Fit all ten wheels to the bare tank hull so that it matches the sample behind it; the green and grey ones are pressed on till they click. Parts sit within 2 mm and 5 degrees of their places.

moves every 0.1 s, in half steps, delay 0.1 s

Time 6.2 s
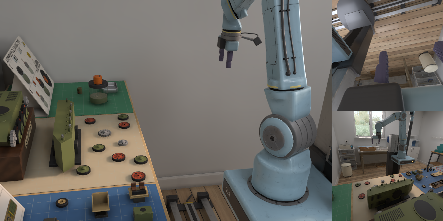C524 R557601573501600500481500598072e567516499

hold
B500497500
B500490500
B500481500
B501471500
B501463500
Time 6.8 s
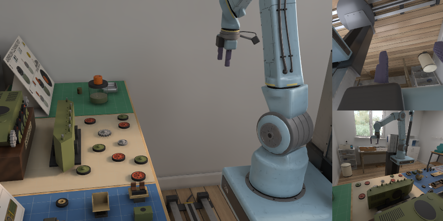C524 R556601579501600500481500598072e566516503

B500455500
B501448499
B501443499
B501440500
B501437500
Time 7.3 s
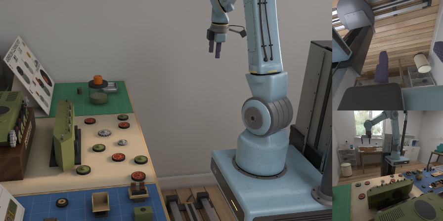C524 R550601606501600500481500598072e561516529

B501435500
B501435499
B501437499
B501439500
B501444500
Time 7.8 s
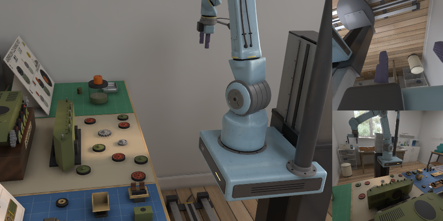C524 R543601641501600500482500598072e553516563

B501450500
B501456500
B501464500
B500472499
B500481499
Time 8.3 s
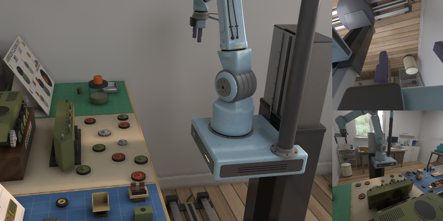C524 R537601665501600500482500598072e548516589

B500490500
hold
hold
hold
hold
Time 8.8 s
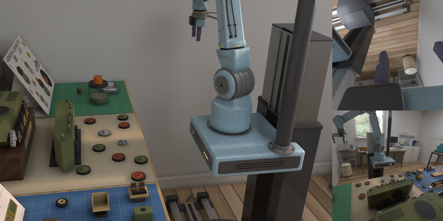C524 R537601668501600500482500598072e547516595

hold
R482514484500508500500
R460532468500516502486
R444546456498524502500
R436556450498530500500
R430560446500530498500
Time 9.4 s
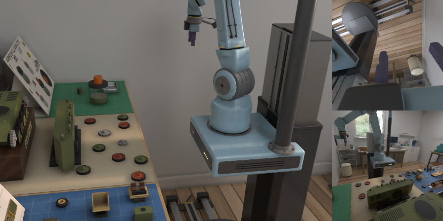C524 R529607663500600500493500600060e545516593

R428560444500532500500
R430560444500532500500
R432560444500532500500
R430558444500532500500
R430560444500532500500
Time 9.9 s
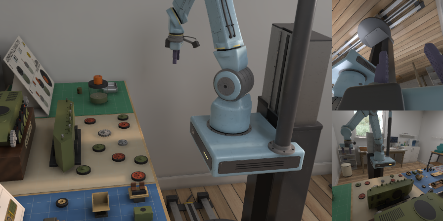C524 R509624648500600500523500597058e534519593

R428560444500532500500
R430558444500532500500
R430554446500530500500
R428556444500530500500
R430556444500532500500
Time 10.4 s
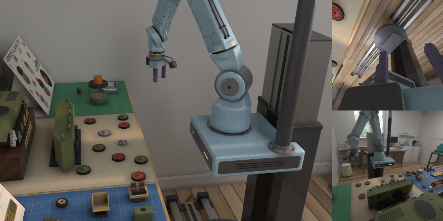C524 R489640633500600500551500586058e516525591

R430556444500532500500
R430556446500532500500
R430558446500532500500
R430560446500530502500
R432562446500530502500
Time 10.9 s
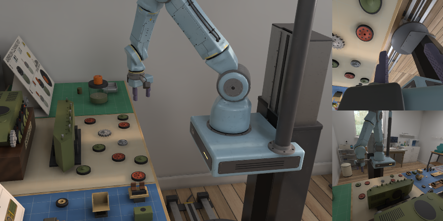C524 R469656618501600500575499566058e497536583

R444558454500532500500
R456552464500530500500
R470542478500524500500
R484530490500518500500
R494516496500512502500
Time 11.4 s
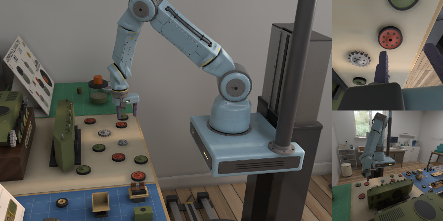C524 R455671607501600500590499543058e482550575

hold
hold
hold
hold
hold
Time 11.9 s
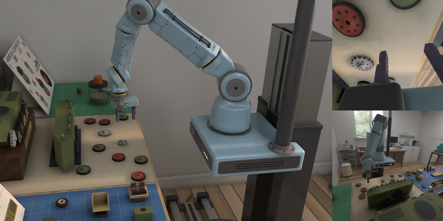C524 R454674606500600500592500538058e481552575

R482498504500492500500
R460498508498484500500
R442500510498478498500
R432498512500474500500
R432500508500472500500
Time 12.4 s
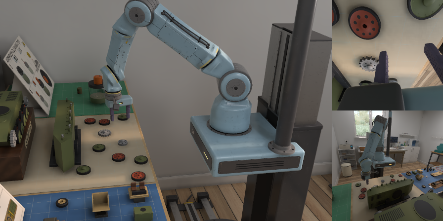C524 R446673608500600499588500548058e479555575

R442502508500472500500e482528500
R458506506500476502500e486522502
R476506502500482502500
R490504502500490500500
hold
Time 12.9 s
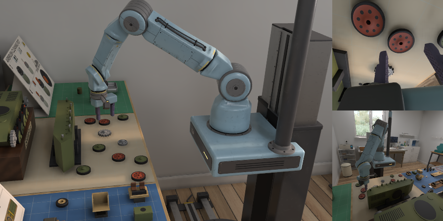C524 R433674610500600500574500567058e474561576

hold
hold
R502516500
R502532500
R502530502
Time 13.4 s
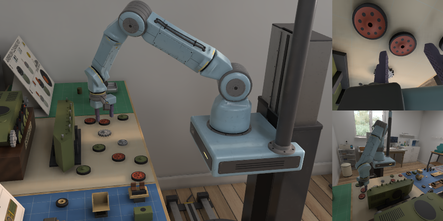C524 R433676610500600500573500568058e474562576

R502518504
R502508502
hold
hold
R500500500500500500477
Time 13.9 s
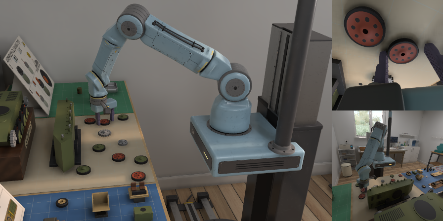C524 R433680611500600500573500568058e472565578

R500500500
hold
hold
hold
hold
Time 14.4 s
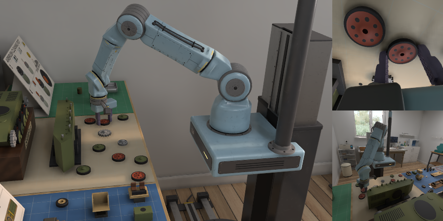C524 R433680611500600500573500568047e472565578

R500496498
R500478486500504500500
R498456470500506500500
R496440450500508500500
R494434432500510500500
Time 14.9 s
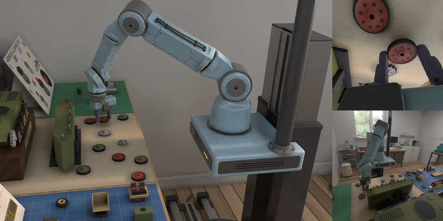C524 R433673606500600500575500566046e474562574

R494434422500510500500
R494438420500510498500
R492442418500510498500
R490444416500512500500
R488446416500512500500
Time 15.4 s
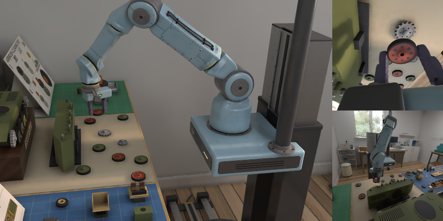C524 R430656584500600500582500558046e482551556

R486448414500510500500
R484452412500510500500
R482456410500510500500
R474464410500510500500
R468474410498510500500
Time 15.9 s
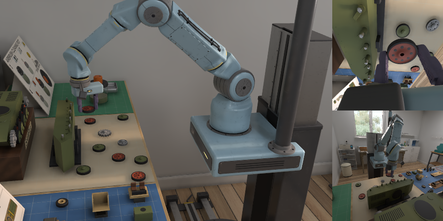C524 R425642560500600500587500548046e490546541

R464488420498510500500
R464498434500510500500
R470504454500510500500
R480506472500508500500
R490506490
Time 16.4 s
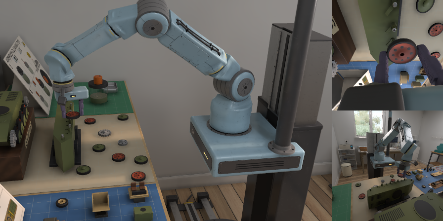C524 R416640542500600500592500540046e489552531

hold
hold
hold
R494514500
R490528500
R492528500
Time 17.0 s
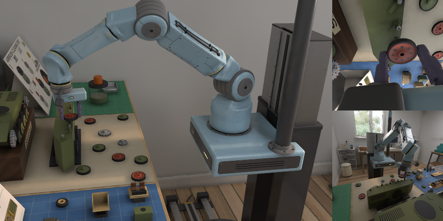C524 R415642541500600500592500539046e488555530

R498518500
R500516500
R500516500
R500512500
R500508500
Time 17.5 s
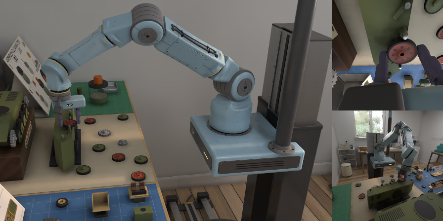C524 R414648541500600500592500539046e485558530

R500506500
hold
hold
hold
R500500500500500500511
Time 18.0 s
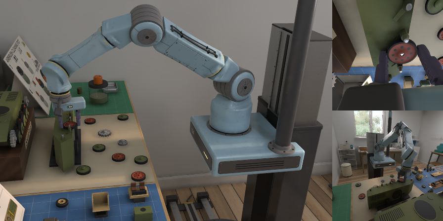C524 R414649541500600500592500539046e485559530

hold
hold
hold
R500494500
R498484498
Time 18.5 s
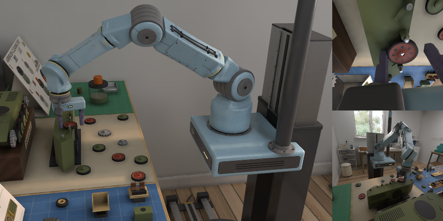C524 R414649541500600500592500539058e485559530

R504472494
R518464490e524476490
R542466482
R568478470
R584494462
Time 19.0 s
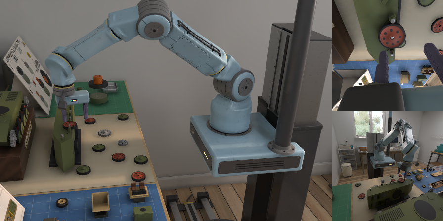C524 R420641538500600500592500539058e490553528

R588510460
R588522462
R584530462
R582538464
R580544464
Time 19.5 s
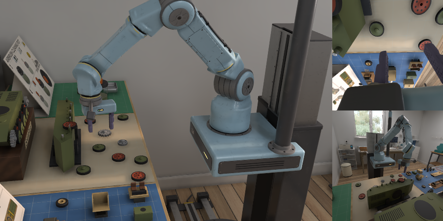C524 R444646527499600500592500539058e505543521

R576548466
R574552468
R572558470
R568562470
R560562474
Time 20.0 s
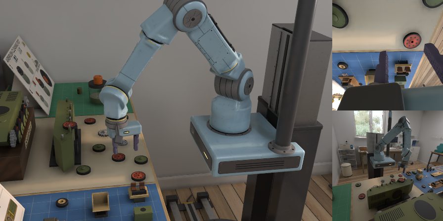C524 R464661517500600500592500539058e512543514

R550560478
R534550486
R518538494
R508522498
hold
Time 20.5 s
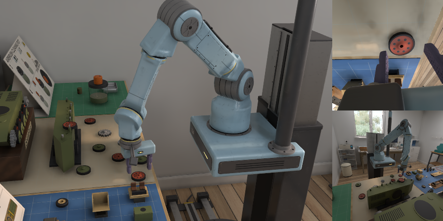C524 R474675513500600500592500539058e509549510

hold
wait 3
R498500498
hold
hold
hold
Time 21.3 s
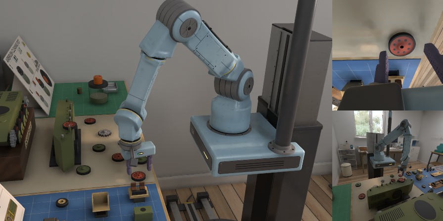C524 R474675513500600500592500539058e508550510

R500512498
R498524496
R500524498
R502516502
R502508502
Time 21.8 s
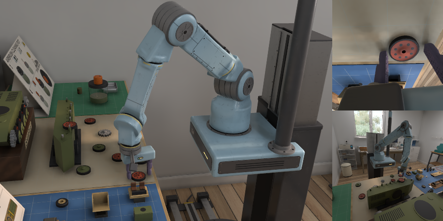C524 R474679512500600500592500539058e505552510

hold
hold
R500500500500500500477
hold
hold
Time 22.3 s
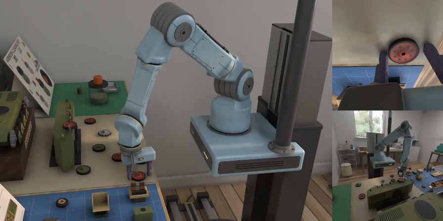C524 R474680512500600500592500539053e504553510

hold
hold
hold
R498496502
R490476510
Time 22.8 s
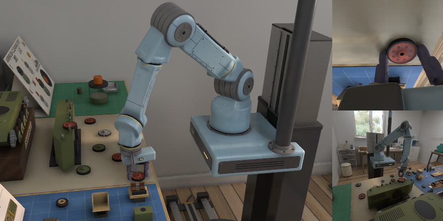C524 R474680512500600500592500539046e504553510

R480454522
R464438540
R448430552
R440432558e506472530
R438434560
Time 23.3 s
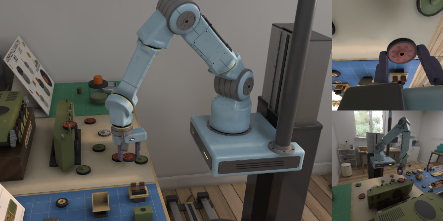C524 R465665522500600500592500539046e508546515

R436438562
R434442562
R428446560
R424450558
R420456558
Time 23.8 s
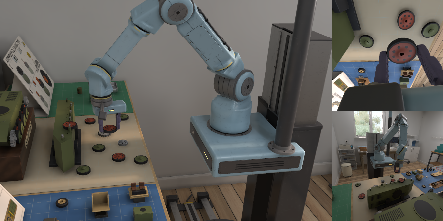C524 R447648540500600500592500539046e505541525

R414462554
R408472548
R404482540
R410496530
R422504522
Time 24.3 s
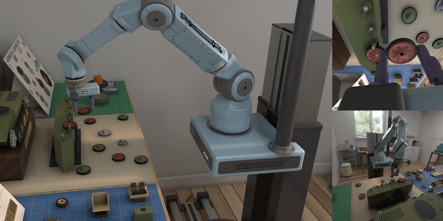C524 R422640554501600500592499539046e492547534

R442506514
R464508508
R484506502
hold
hold
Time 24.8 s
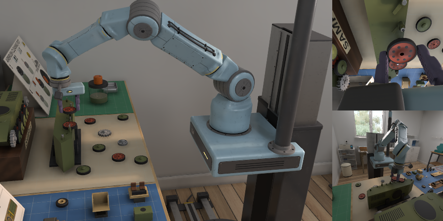C524 R411642557500600500592500539046e483556538

R500500500500498500500
R500500500
hold
hold
hold
R502518500
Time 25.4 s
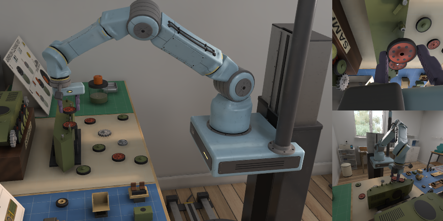C524 R411642557500600500592500540046e483556538

R502534498
R500532500
R500518500
R500512500
R500510500
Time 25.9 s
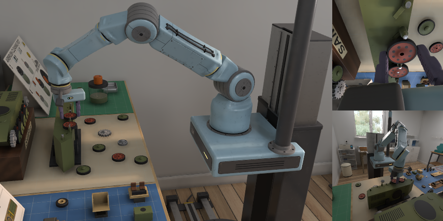C524 R411648556500600500592500540046e481559538

R500506500
hold
hold
hold
R500500500500500500512
hold
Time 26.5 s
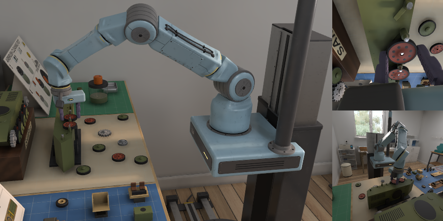C524 R411649556500600500592500540046e481559538

hold
hold
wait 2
R498494500
R496486498
R504472498
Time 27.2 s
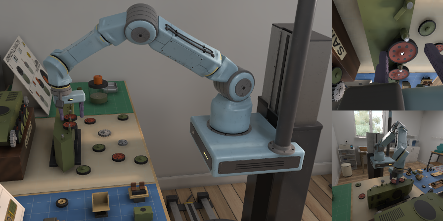C524 R411648556500600500592500540058e481559538

R520460498
R546466496
R576490492
R592518488e550456476
R594538482
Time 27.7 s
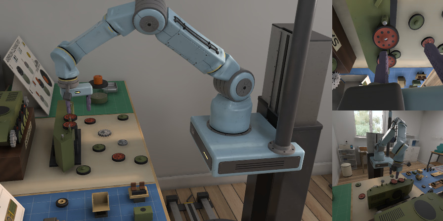C524 R420642555500600500592500540058e489550537

R586554474
R578562470
R572568468
R564572468
R558574470
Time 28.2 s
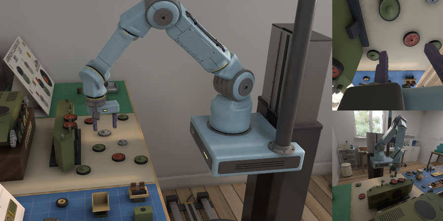C524 R443657548500600500592500540058e496546530

R546568476
R532556484500502500500
R516540492
R506524496
hold
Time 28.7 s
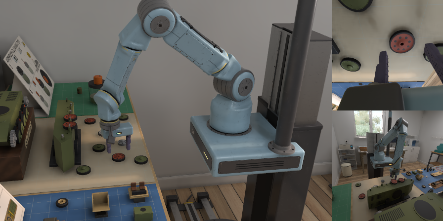C524 R454674542500600500592500539058e492551527

R502502500
hold
hold
R498514500
R498526500
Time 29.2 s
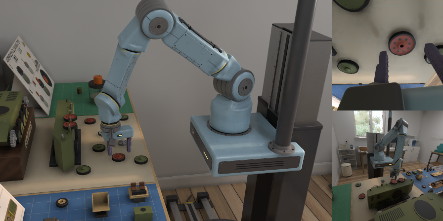C524 R454675542500600500592500539058e491552528

R502526500
R504516500
R502508502
hold
hold
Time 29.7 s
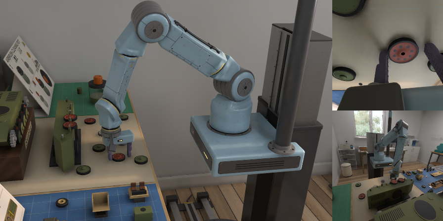C524 R455680542500600500592500539058e488556529

R500500498500500500477
hold
hold
hold
hold
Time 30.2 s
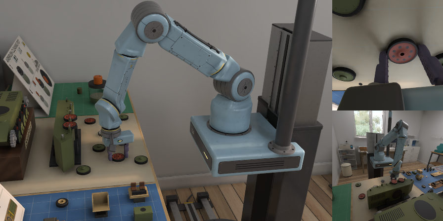C524 R455680542500600500592500539047e488556528

hold
R500496502
R494476508
R484452516
R470436528
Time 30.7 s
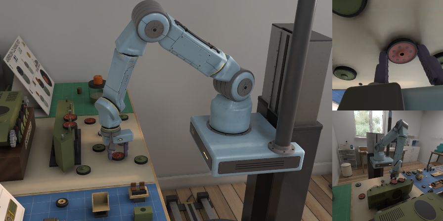C524 R454678542500600500592500539046e489554529

R458426538
R452424544
R450428546
R444432548
R442436548
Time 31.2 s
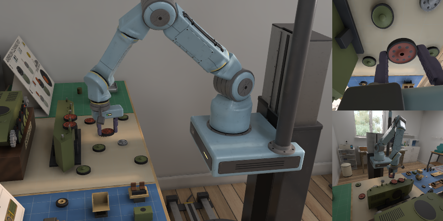C524 R443658553500600500592500539046e494546533

R436440546
R430446546
R422458542
R416468538
R420486530
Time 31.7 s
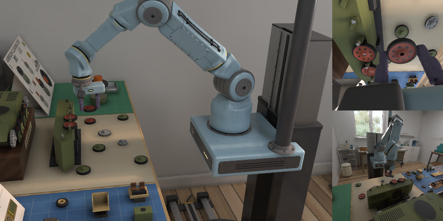C524 R425642566500600500592500539046e489547542

R430500520
R448506510
R466508504498498502500
R484504502
R496502502500500500500
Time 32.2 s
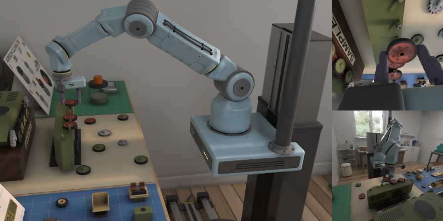C524 R408641571500600500592500540046e479557547

hold
hold
R500520500
R502536500
R502532500
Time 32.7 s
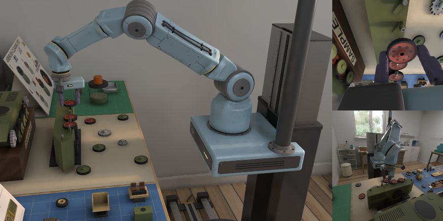C524 R408643572500600500592500540046e478558548

R502520500
R500512498
R500510498
R500506500
hold
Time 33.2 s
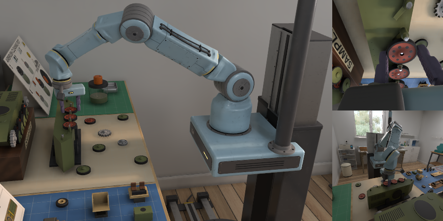C524 R408649572500600500592500540046e477561547

hold
R500500500500500500512
hold
hold
hold
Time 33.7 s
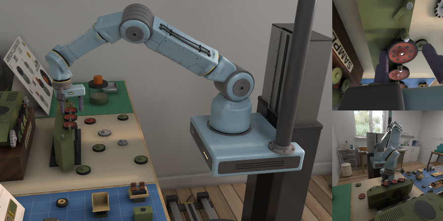C524 R408649572500600500592500540058e477561547

R500498500
R498490498
R498480500
R516472510e514480496
R538468524
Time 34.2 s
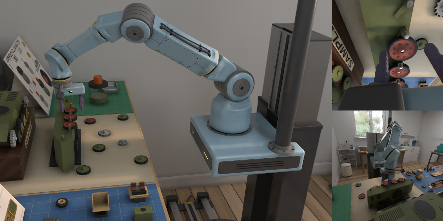C524 R408647571500600500592500540058e477560547

R558476544
R568494566
R554520580
R530542586
R504558586
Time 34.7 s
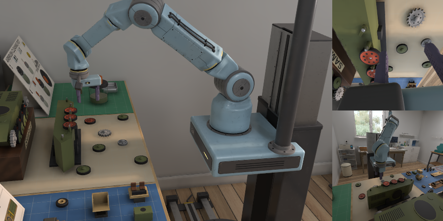C524 R422644585500600500592500540058e483550553

R488566584
R476572576
R472576570
R474572558
R478564544
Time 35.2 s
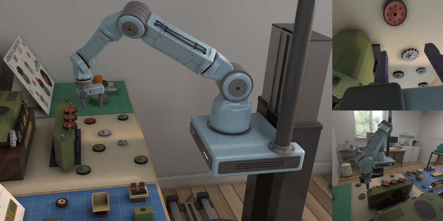C524 R419663607501600500592499540058e473564568

R486548526
R494534514
R498516504
hold
hold
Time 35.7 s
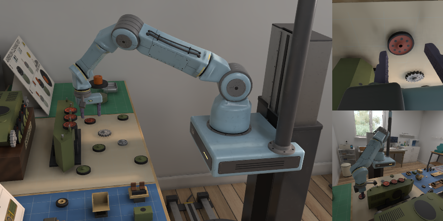C524 R416674614501600500592500540058e468574575

R500500500
R500502500
R498514498
R496526496
R500526500
R504518502
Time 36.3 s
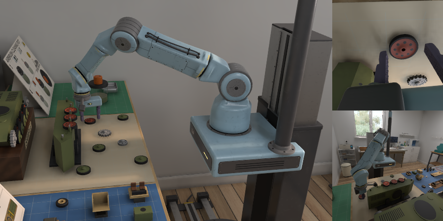C524 R416678614500600500592500540058e467576575

R504510502
hold
hold
R500500498500500502477
hold
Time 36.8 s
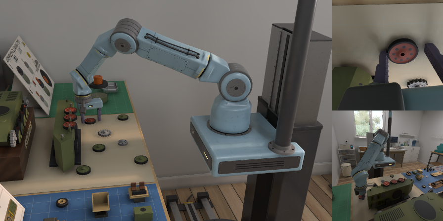C524 R416680614500600500592500540058e466578575

R500498500500500500500
hold
hold
hold
R500498500
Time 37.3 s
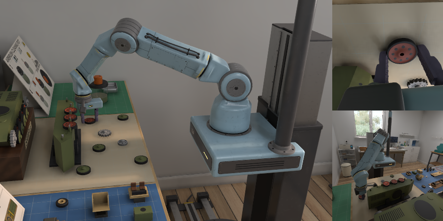C524 R416680614500600500592500540046e466577575

R504478496
R508452492
R516430482
R522422472
R522418464
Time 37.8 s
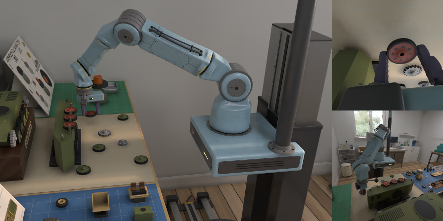C524 R419668611500600500592500540046e470569573

R514420458
R496424450
R478432446e518476458
R460440444e508494460
R450450444
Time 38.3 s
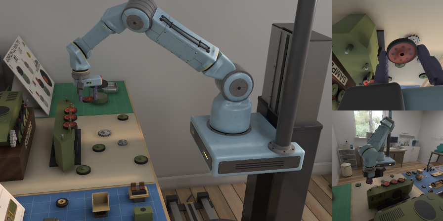C524 R418647598500600500592500540046e478555562

R448466450
R450478458
R464496472
R478506484
R490508492
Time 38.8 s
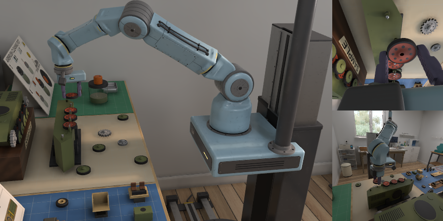C524 R406641587500600500592500539046e476560557

hold
hold
hold
hold
R502518502
R502536502
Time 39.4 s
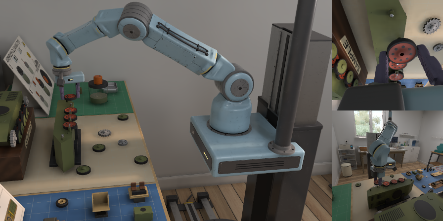C524 R405642587500600500592500540046e475561557

R500534500
R500518500
R500510500
R500510500
hold
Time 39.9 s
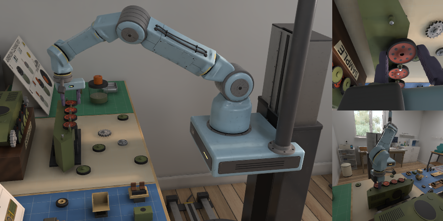C524 R405649587500600500592500539046e473564557

hold
hold
R500502500500500500512
hold
R500500500
hold
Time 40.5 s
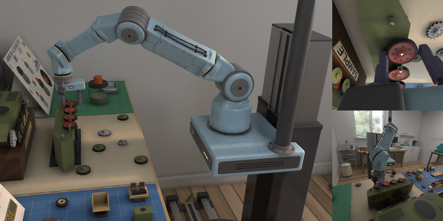C524 R405649587500600500592500540055e473564557

R500494500
R496486498
R506476498
R526470498
R552470496500500500490
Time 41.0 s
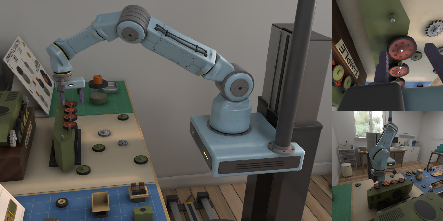C524 R405646587500600500592500539058e474563556

R576480494
R588498490
R592514484
R588530476
R582540472
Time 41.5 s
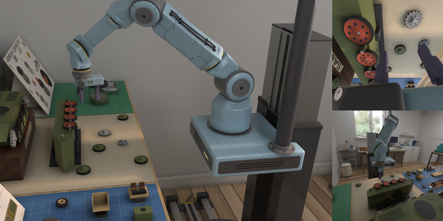C524 R425644584499600500592501539048e486547552

R576550470
R570556470
R566562468
R562566468
R554566470
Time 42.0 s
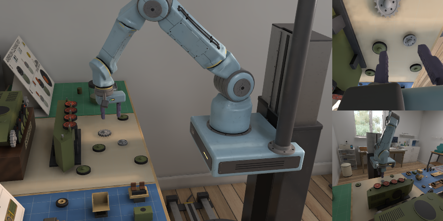C524 R446658575499600500592501540048e490544548

R542560478
R528550486
R516536492
R508522496
R502508498
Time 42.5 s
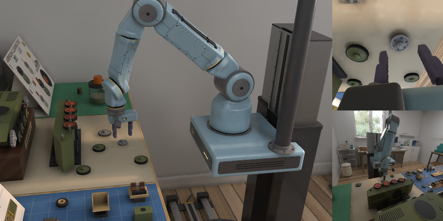C524 R456673569500600500592501540048e485548550

hold
hold
R498516500
R498530500
R500530502
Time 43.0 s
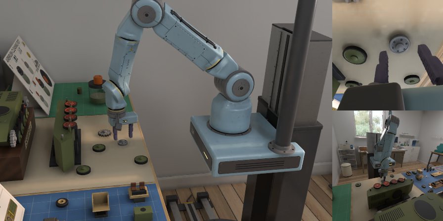C524 R456676569499600500592501540048e484550551

R504518502
R504508500
hold
hold
R500500500502500498477
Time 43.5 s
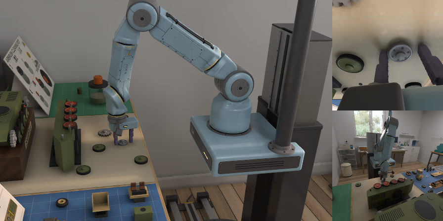C524 R456680569500600499592501540048e481553553

hold
R500500500500500500500
hold
hold
hold
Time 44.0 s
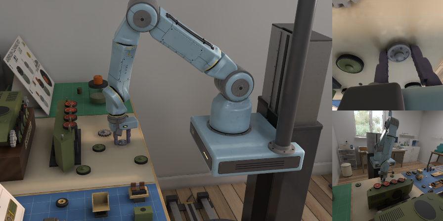C524 R457680570500600500592500540037e481553552

R498496500
R492474506
R482448514
R468428526e530468480
R452420538e526472488
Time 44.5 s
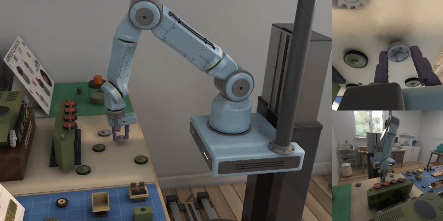C524 R455674571500600500592500540037e484550550

R440420544e518482500
R432426546e506492510
R424436544e494502516
R416442544e484512522
R412450540e474522524
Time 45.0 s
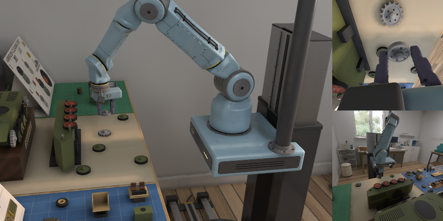C524 R438653583500600500592499539037e488546551

R408456538498500502500e466532528
R404460536
R404466534
R410474530
R424480524
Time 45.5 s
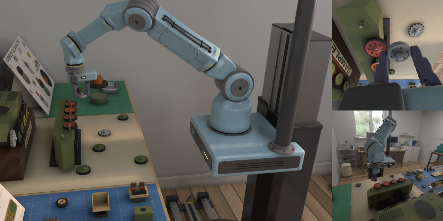C524 R413640594500600500592500539037e478555559

R444488518
R464494512
R482498504
R494500502
hold
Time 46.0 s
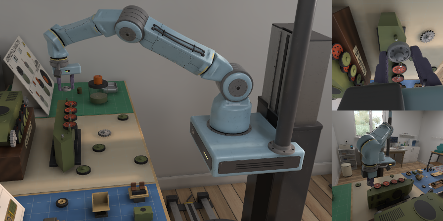C524 R399637598500600500592500539037e472565566

hold
R502522500
R502540500
R500538500
R500526500
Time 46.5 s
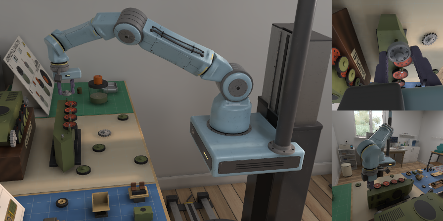C524 R399643598500600500592500539037e471567566

R500520500
R500520500
R500524500
R500530500
R500522500
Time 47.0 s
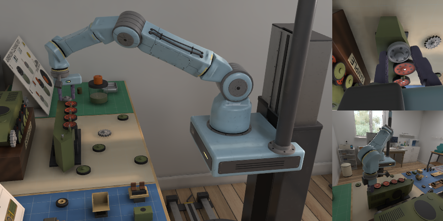C524 R399648598500600500592500539037e469570566

R500520500
R500508500
R500496500
R500494500
hold
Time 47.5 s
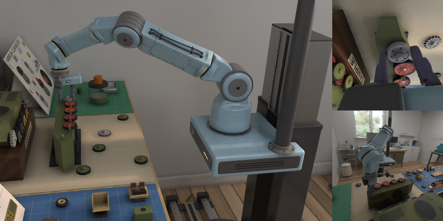C524 R399648598500600500592500539036e469570566

hold
R500500500
hold
hold
hold
R500500500500500500511
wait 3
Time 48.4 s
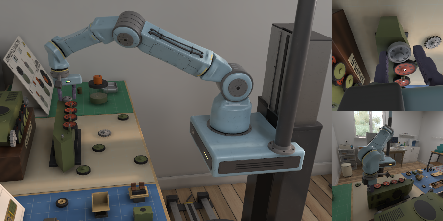C524 R399648598500600500592500539046e469570566

R500496500
R498484498
R504472502
R520470510
R542476524500500500510
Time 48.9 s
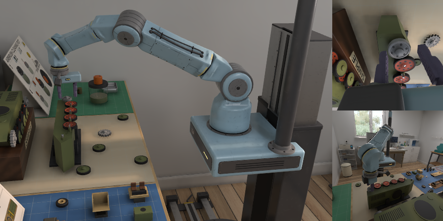C524 R400645598500600500592500539048e470568566

R564488536
R578500544
R582514546
R580526546
R576536544
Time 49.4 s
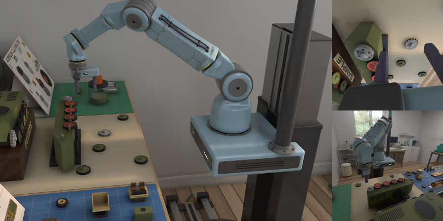C524 R417643608499600500592501539058e478555568

R574544542
R568550540
R564558538
R560564536
R554566532
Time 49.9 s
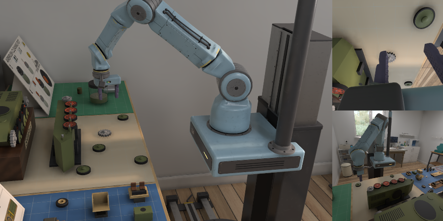C524 R437656619500600499592501540058e481551576

R544564524
R532554518
R518540510
R508524504
R502510502
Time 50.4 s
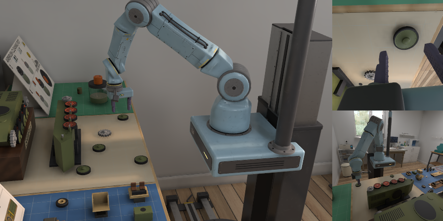C524 R448672625500600499592500540058e479556585

hold
hold
R506504500
R512508502
hold
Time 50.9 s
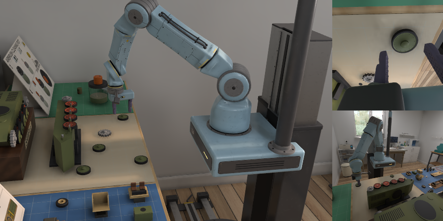C524 R449674625500600500592500540058e478557586

R502502502
hold
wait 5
R502500502
hold
R500500500
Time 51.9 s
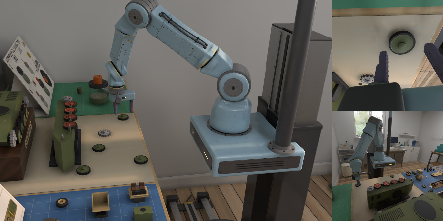C524 R450674626500600500592500540058e479557587

hold
R500508500
R500524500
R500532500
R502524502
R504512500
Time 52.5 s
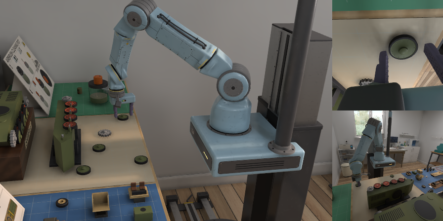C524 R450678626500600500592500540058e477560588

R502506500
hold
hold
R500498500502500500477
hold
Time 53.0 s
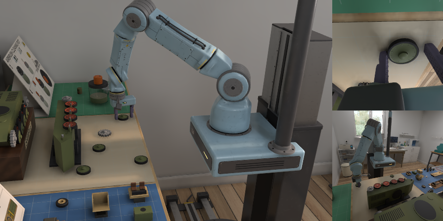C524 R450680626500600499592500540058e477561589

hold
hold
hold
hold
R496486494
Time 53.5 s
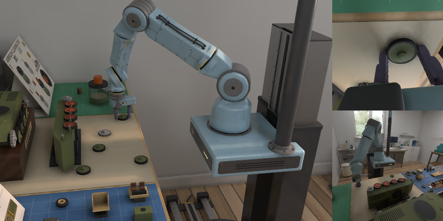C524 R450680626500600500592500540046e477561589

R490462484
R482440468
R472426450
R464422438e520462426
R460422434e522468426
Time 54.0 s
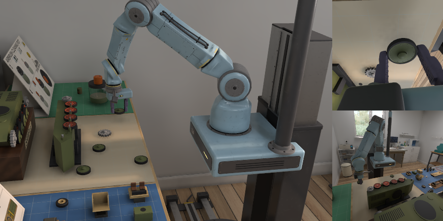C524 R446668619500600500592500539046e480553579

R456428432e522474434
R452432430498500500500e520480442
R446438426e514488448
R440444428
R432456428
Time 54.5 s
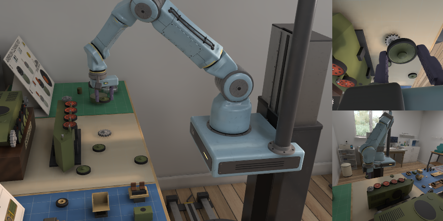C524 R433648600500600500592500539046e485547561

R424470432
R420484438
R424496448
R440504462
R458508478
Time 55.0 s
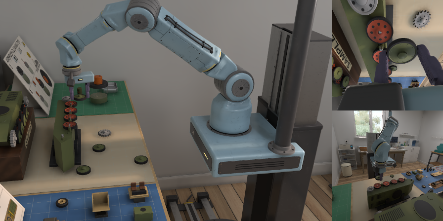C524 R413640583500600500592500539046e480554553

R478506490
R492504496
hold
R500500500
hold
R500504500
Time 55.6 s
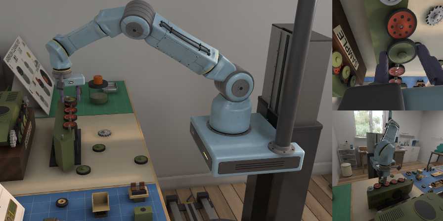C524 R407642579500600500592500539046e477559552

R500512502
R500518502
R500520500
R500522498
R500528500
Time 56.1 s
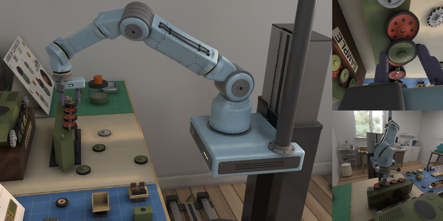C524 R406645579500600500592500539046e476560552

R500522500
R500522500
R500514500
R500500500
R500494500
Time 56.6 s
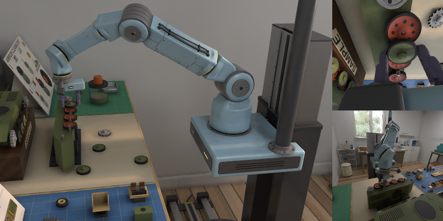C524 R406646579500600500592500539046e475562552

hold
hold
R500500500
hold
hold
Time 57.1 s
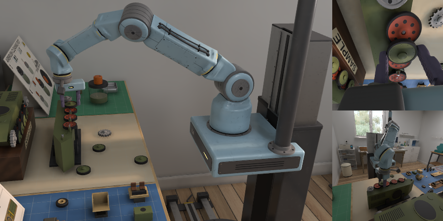C524 R406646579499600500592501540046e476561552

hold
R500500500500500500512
hold
hold
hold
R500496500
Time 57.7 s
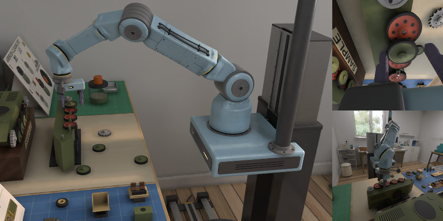C524 R406646579500600500592500540058e476561552

R498484500
R502472496
R520468490
R544476484
R568496476
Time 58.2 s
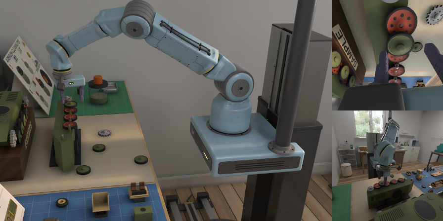C524 R408641578500600500592500540058e478557552

R582518468
R586532464
R580542462
R570554460
R554568458
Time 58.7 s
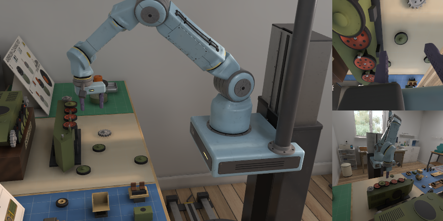C524 R429647569499600500592501540058e489546544

R530578458500500498500
R508580464
R494578470
R490564480
R492546490
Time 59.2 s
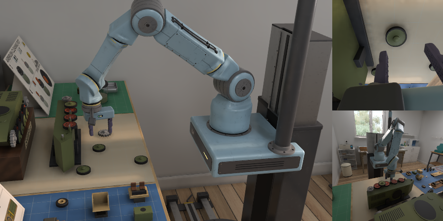C524 R435667559500600500592500540058e485554538

R496526496
R500510500
hold
hold
R500516500
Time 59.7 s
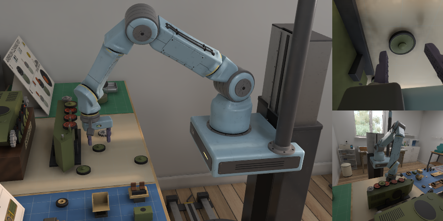C524 R434674557500600500592500540058e481559538

R500530500
R500530500
R502518502
R502508502
hold
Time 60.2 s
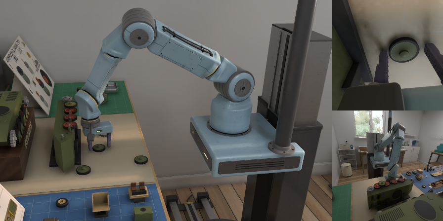C524 R434680558500600500592500540058e479563538

hold
R502500500500500500477
hold
R500500500
hold
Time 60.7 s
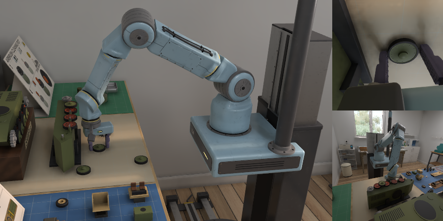C524 R435680558500600500592500540047e479563539

hold
hold
R500496500
R502474502
R506448504
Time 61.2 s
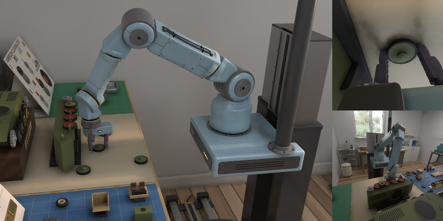C524 R435680558500600500592500540046e479562539

R512424508
R512412512
R502406516
R486408516
R462416512e520480500
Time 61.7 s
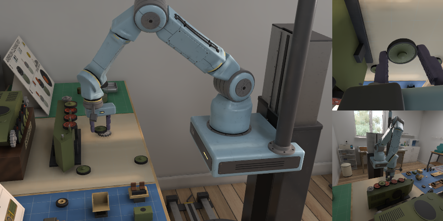C524 R437659560500600500592500540046e489549539

R440428510
R424442508
R416454508
R418474506
R428492502
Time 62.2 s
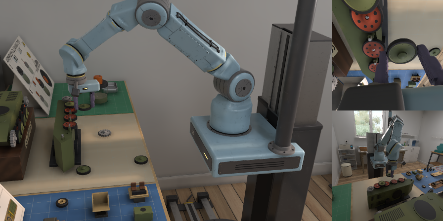C524 R421640564500600500592500539046e488549541

R454510502
R478520502
R492514500
hold
hold
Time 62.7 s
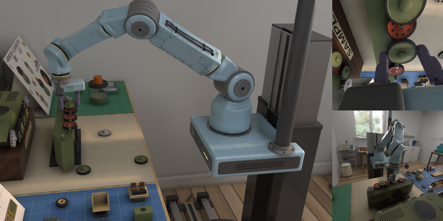C524 R409641564500600500592500540046e481557544

R500510500
R500518500
R500520500
R500520502
R500524502
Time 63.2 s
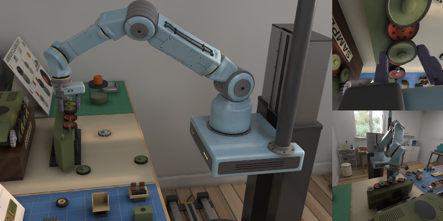C524 R409644564500600500592500540046e480558543

R500524500
R500524500
R500522500
R500506500
R500494500
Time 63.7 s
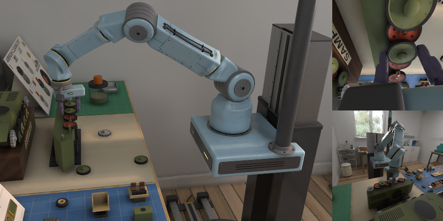C524 R409647564500600500592499540046e479559543

R500492500
hold
hold
R500500500
hold
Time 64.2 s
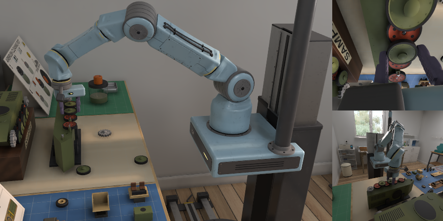C524 R409646564500600500592500540046e480559543

hold
hold
R500500500500500500500
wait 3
R500500500500500500512
hold
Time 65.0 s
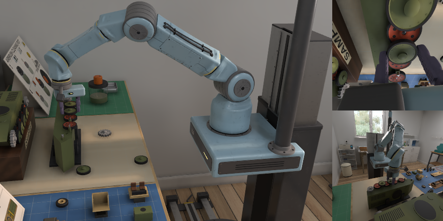C524 R409646564500600500591500540046e480559543

hold
hold
R500498500
R498486500500502500500
R500474498
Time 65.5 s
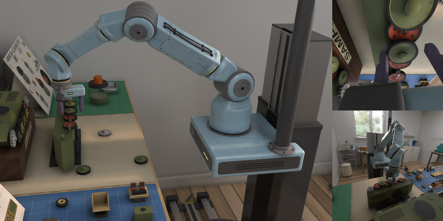C524 R409646564500600500592500540058e480559543

R516468492
R536472486
R562492476
R580514468
R588528466
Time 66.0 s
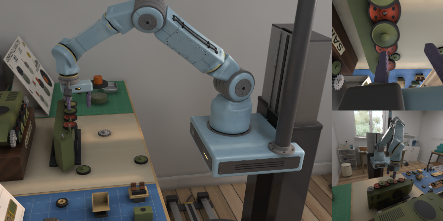C524 R419641560499600500592501540058e486551541

R586532468
R584536470
R584538470502500498500
R584540468
R582542468
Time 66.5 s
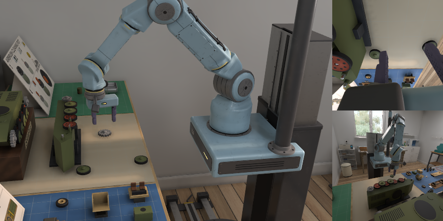C524 R443651551500600500592500540058e498543534

R582544470
R580544470
R580548470
R576550474
R564550478
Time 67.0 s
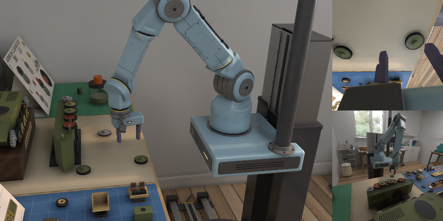C524 R465664542500600500592500540058e502541530

R550546482
R528538490
R514526496
R504512498
hold
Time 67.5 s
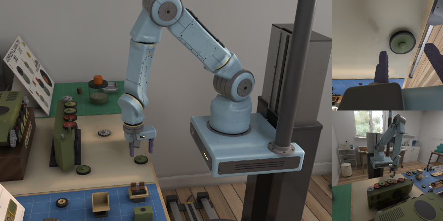C524 R474674538500600500592500540058e497544532

R500500500
hold
R500504500
R500518500
R500530500
R502528502
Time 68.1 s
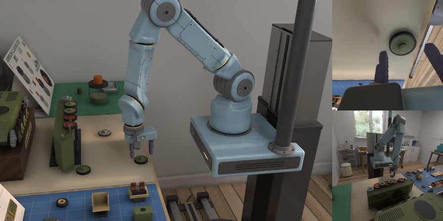C524 R474676538500600500592500540058e494546534

R502518502
R502508500
hold
hold
R500500502500502500477
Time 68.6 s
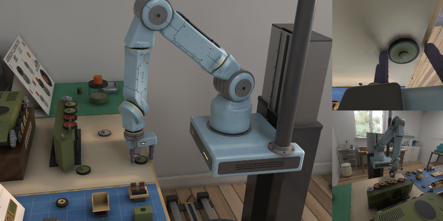C524 R475680538500600500592500540058e490549537

hold
R500500500500500500500
hold
hold
hold
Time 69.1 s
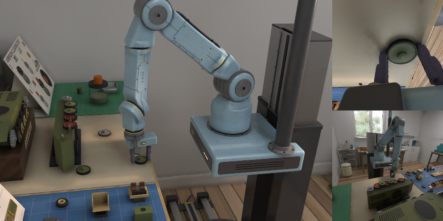C524 R475680538500600500592500539046e490549537

R498494500
R490470504
R478446506
R460428512
R442422518
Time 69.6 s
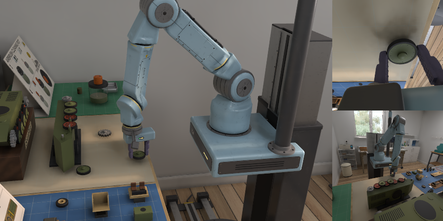C524 R472674539500600500592500539046e496545533

R430424520
R420430520
R414438518
R408446516
R402454512
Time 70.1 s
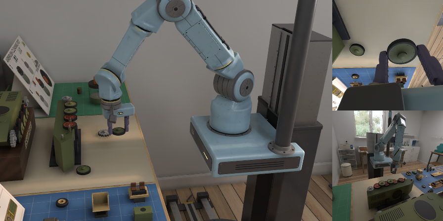C524 R453653545500600500592500539046e503540530

R400460510
R398464510
R400470508
R408480506
R422488504498498502500
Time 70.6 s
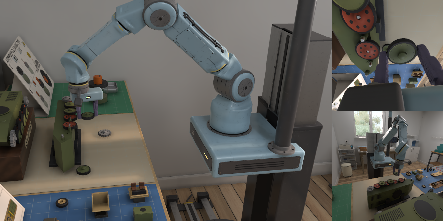C524 R426642548501600501592499539046e493548533

R446500502
R468508502
R486508500
hold
hold
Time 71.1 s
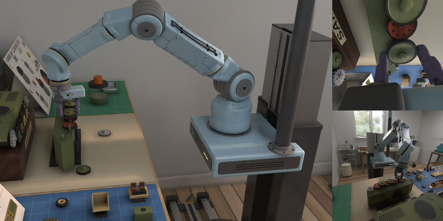C524 R413642549500600500592500540046e485555535

hold
R500508500
R500516500e496510492
R500520500
R500520500
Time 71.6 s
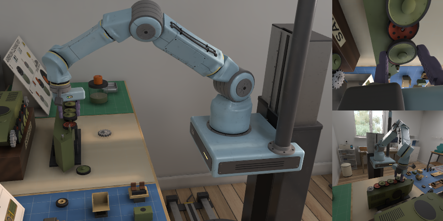C524 R412644549500600500592500540046e485556535

R500524502
R500526502
R500522500
R500520500
R500508500
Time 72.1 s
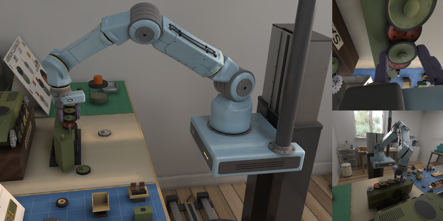C524 R413647549500600500592500540046e483558534

R500496500
R500494500
hold
hold
R500500500
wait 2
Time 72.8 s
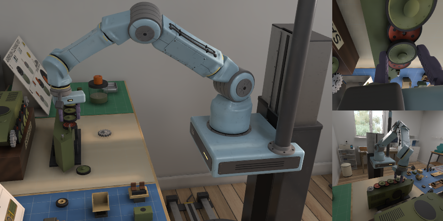C524 R413646549500600500592500540046e484558534

hold
R500500500500500500512
hold
hold
hold
R500496500
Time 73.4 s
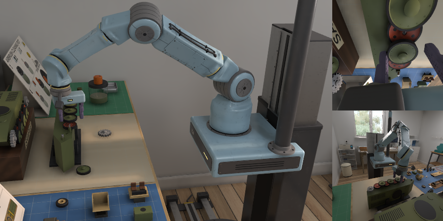C524 R412646549500600500592500540058e484558534

R498484500
R500474490502498500500
R512474470504492502500
R528482448508486504500
R542492426510480506500
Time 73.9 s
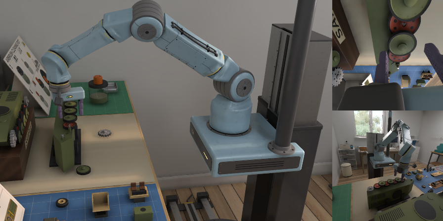C524 R413642546499600501591500542058e486555533

R548504410512476506500
R550512408514474508500
R548524414514474510500
R546544420512474510500
R536566438512474510500
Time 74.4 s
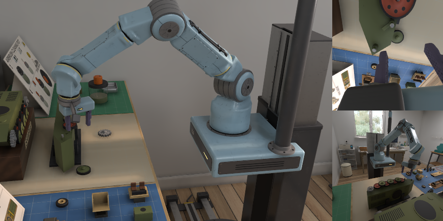C524 R425644523490599512579500562058e500551517

R520586472510474510500
R506594498508476510500
R496588512508480508500
R494572514506486506500
R498550512502494504500
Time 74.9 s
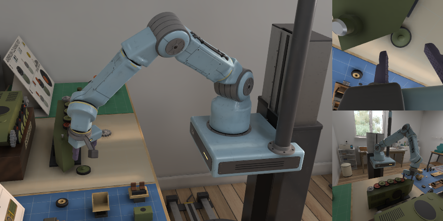C524 R430666516478596518562500578058e500561507

R500530506
hold
hold
R500500500
hold
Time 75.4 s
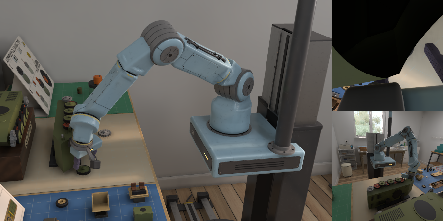C524 R429674517476596518560500580058e497565506

R498506498
R498520498
R500528498
R502524500
R502514502
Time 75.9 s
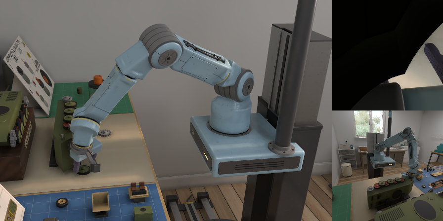C524 R429677517476596518560500580058e496568506

R502508502
hold
hold
R500498500500500500477
hold
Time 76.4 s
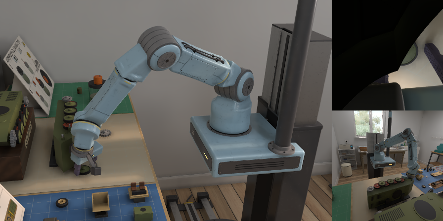C524 R429679517476596518560500580058e495569506

R500500500
hold
hold
hold
R500492500500502500500
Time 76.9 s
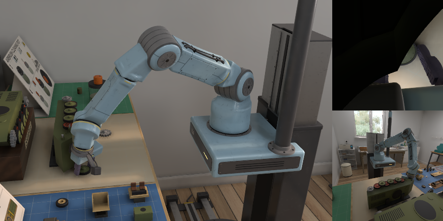C524 R429679517476596518560500580046e495569506

R504470500500506500500
R508444502500512500500
R514424506500518500500
R516416510500520498500
R512412514500522498500
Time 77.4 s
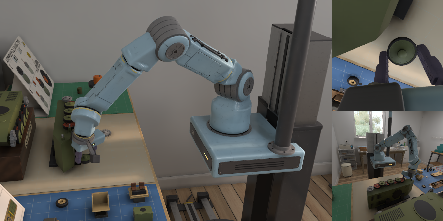C524 R432666518478596520568500573046e501562505

R502414518500522500500
R486416526500522500500
R466426534500522500500
R450438540502522500500
R442450540502522500500
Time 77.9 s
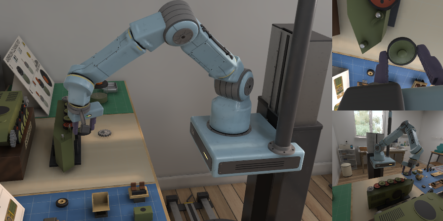C524 R428643525483596524582500557046e507552508

R444466536500522500500
R452480532500520500500
R468498522500516500500
R482506512500512500500
R492506504
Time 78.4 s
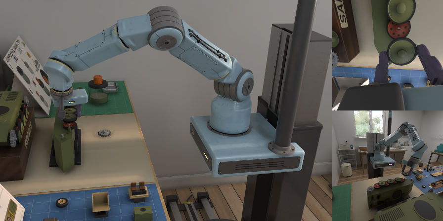C524 R416637534488595527591499541046e498557513

hold
hold
R500522502
R498542502
R498540500
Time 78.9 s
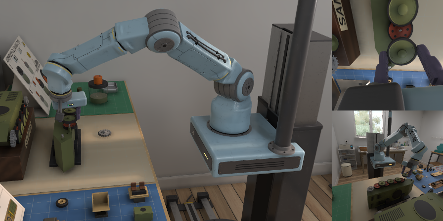C524 R416641534489595527592500540046e497559513

R500524500e496516490
R502526498
R502538498
R504536498
R504524498
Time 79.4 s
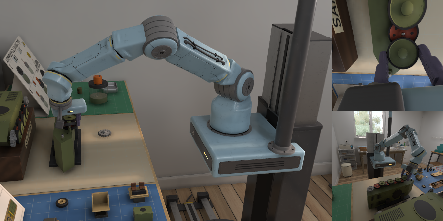C524 R415646534489595528592499540047e495563511

R502508498
R502496498
R502494498
hold
R500496500
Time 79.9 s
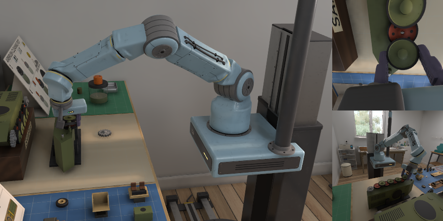C524 R416645534488595527592500540046e495562511

hold
hold
hold
R500498500504500502500
R500496500510500506500
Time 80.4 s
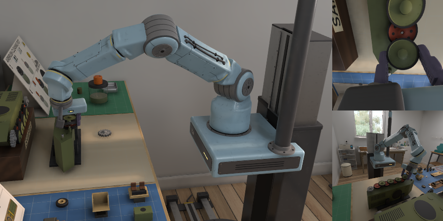C524 R415645534488595528592500540046e495562511

R500496500518500508500
R500496500526500510500
R498496502530500514500
R498496502532500516500
R500498502532502514500
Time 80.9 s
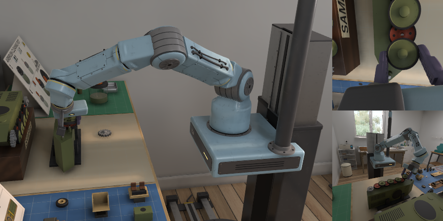C524 R415643535479586547592500540046e500567502

R500498500528502512500
R500498500522500510500
R500498502514498506500
hold
R500500500502500502500
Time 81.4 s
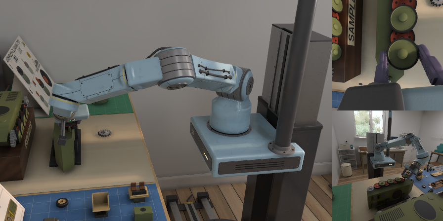C524 R415643535473572563592500540046e506578491

hold
hold
R500508498
R500516498
R500516498
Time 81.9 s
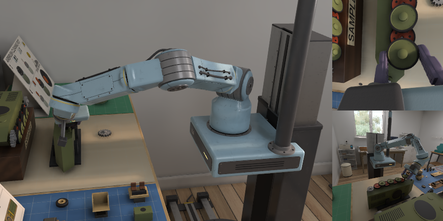C524 R415644534472572564592500540046e506579491

R500512500
R500512500
R500512500
R500514502
R498518502
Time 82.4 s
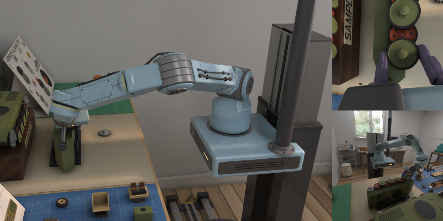C524 R415647534472572564592500540046e505581490

R498518502
hold
R500508500
R500500498
R502498498498500500500
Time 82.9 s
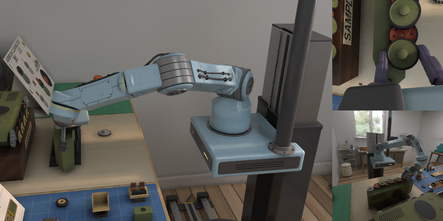C524 R415647534472571564592500539046e505582490

hold
hold
R500498498500500500511
hold
hold
hold
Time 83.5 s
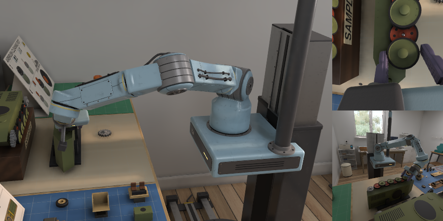C524 R415647534472572564592500540057e505582490

R500494500
R498484498
R498470500496500498500
R504456506492498496500
R518446522486496494506
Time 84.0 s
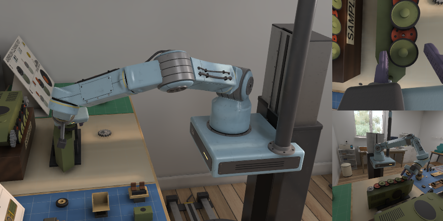C524 R415643534473573563592500540057e505579491

R536444542482494490500
R544460562478494488500
R544492576478494490500
R538524580478494490500
R530544578478494488500
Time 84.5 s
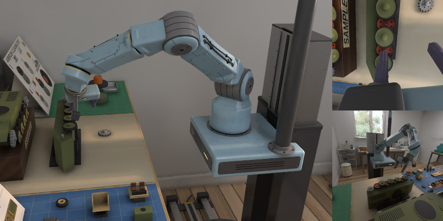C524 R424633547476584548590500544063e508555504

R522554576478494488500
R518562572480494488500
R518566570480494488500
R516570568478494486500
R514568566478494486500
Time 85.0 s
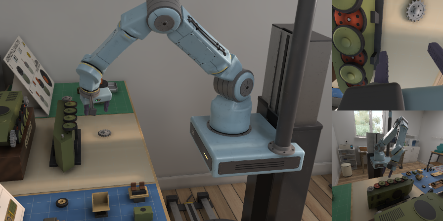C524 R431649568484594528587500550063e496547528

R512572564478494488500
R510572556480494488500
R510564544480494486500
R508552530482496488500
R504538518484496490500
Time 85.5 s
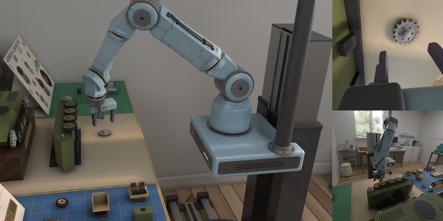C524 R435669584495600508584500555063e481553557

R502524506490496494500
hold
hold
hold
hold
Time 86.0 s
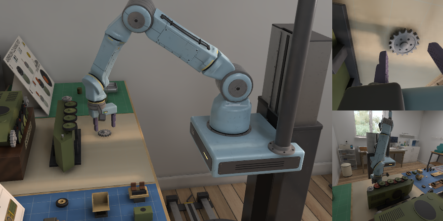C524 R435674586500600500582500557063e477556565

R500516500
R500530500
R502528502
R504518504
hold
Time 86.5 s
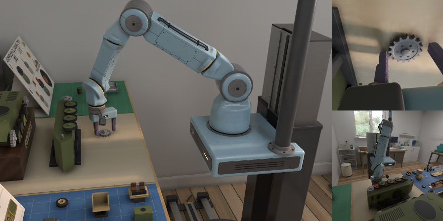C524 R435679586500600500582500557063e475559565

hold
R502500498500500498477
hold
hold
hold
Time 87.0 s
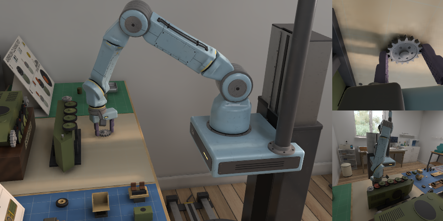C524 R436680586500600500582499557053e475560566

hold
hold
R500496498
R500476488
R500452472500502500500
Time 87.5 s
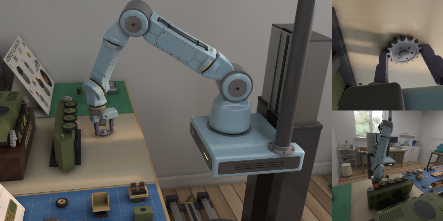C524 R436679586501600500582499557052e475560565

R500434450500504500500
R498428432500506500500
R496426424500508500500
R496430420500506500500
R496432418500506500500
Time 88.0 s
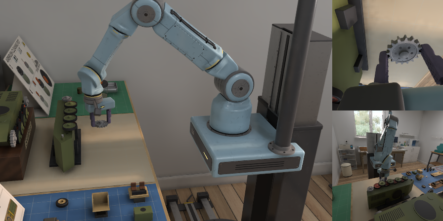C524 R435660570500600500585500552052e485549553

R494434416500506500500
R488436414498506500500
R484440414498506498500
R476444412500506498500
R470450412500506500500
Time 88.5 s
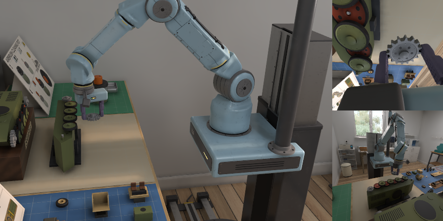C524 R431642546500600500588500547052e496542539

R458460414500506500500
R446468418500506500500
R440482428500506500500
R444492444498506502500
R456500462498504502500
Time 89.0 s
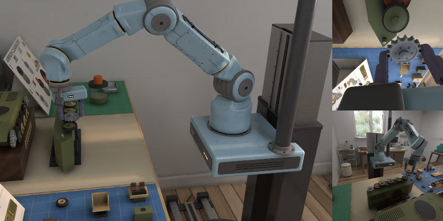C524 R418633524501600501591499541052e494549529

R472504478
R486502490500502500500
hold
hold
hold
R500532500
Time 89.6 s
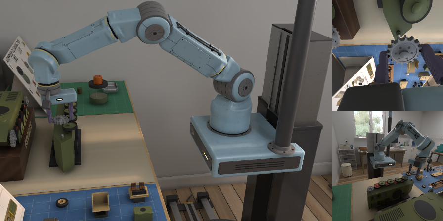C524 R412633520500600500592500539052e489556527

R500560500
R500556500
R502538500
R500526500
R500522500
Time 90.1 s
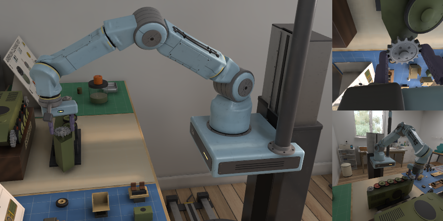C524 R413644520500600500592500539052e487560525

R500524500
R500526500
R500522502
R500520502
R500508502
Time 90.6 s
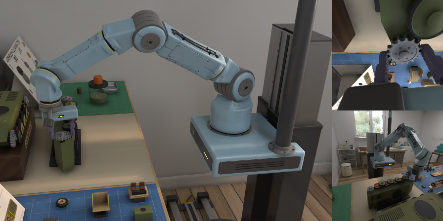C524 R413648520500600500592499539052e486562525

R500496502
R500494502
hold
hold
R500500500
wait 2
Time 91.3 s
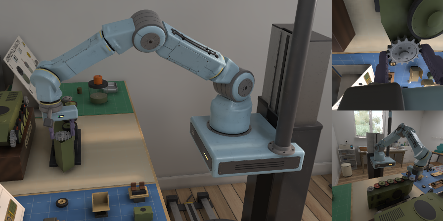C524 R413648520500600500592500539052e486562525

hold
R500500500500500500512
hold
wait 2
R500494500
R498484500
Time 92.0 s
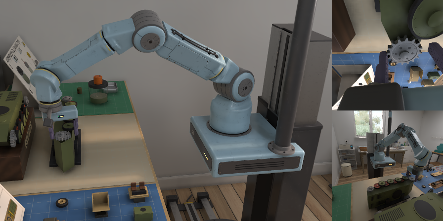C524 R412648520500600500592500539064e486562525

R498470500
R504460502
R518452504
R538446508
R554444510
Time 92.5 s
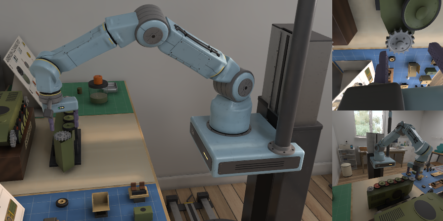C524 R414639520500600500592500539064e489557526

R556444512
R550448512500500500500
R540458510
R526474506
R510488502
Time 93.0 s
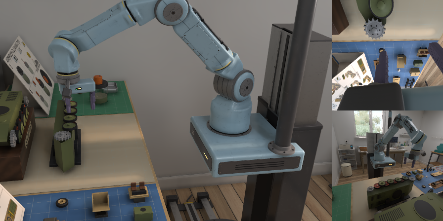C524 R428625523500600500592500539064e502541529

R502498500
hold
hold
hold
hold
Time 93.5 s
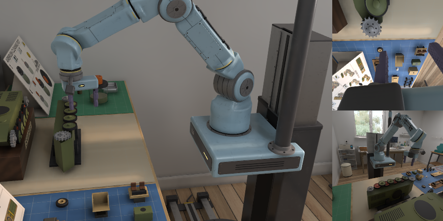C524 R429623523500600500592500539064e504540529

hold
hold
hold
hold
hold
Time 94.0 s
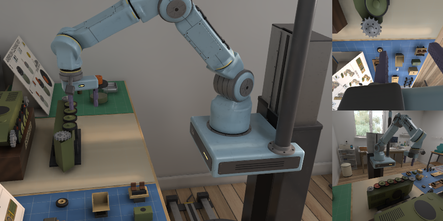C524 R429623523500600500592500539064e504540529

done
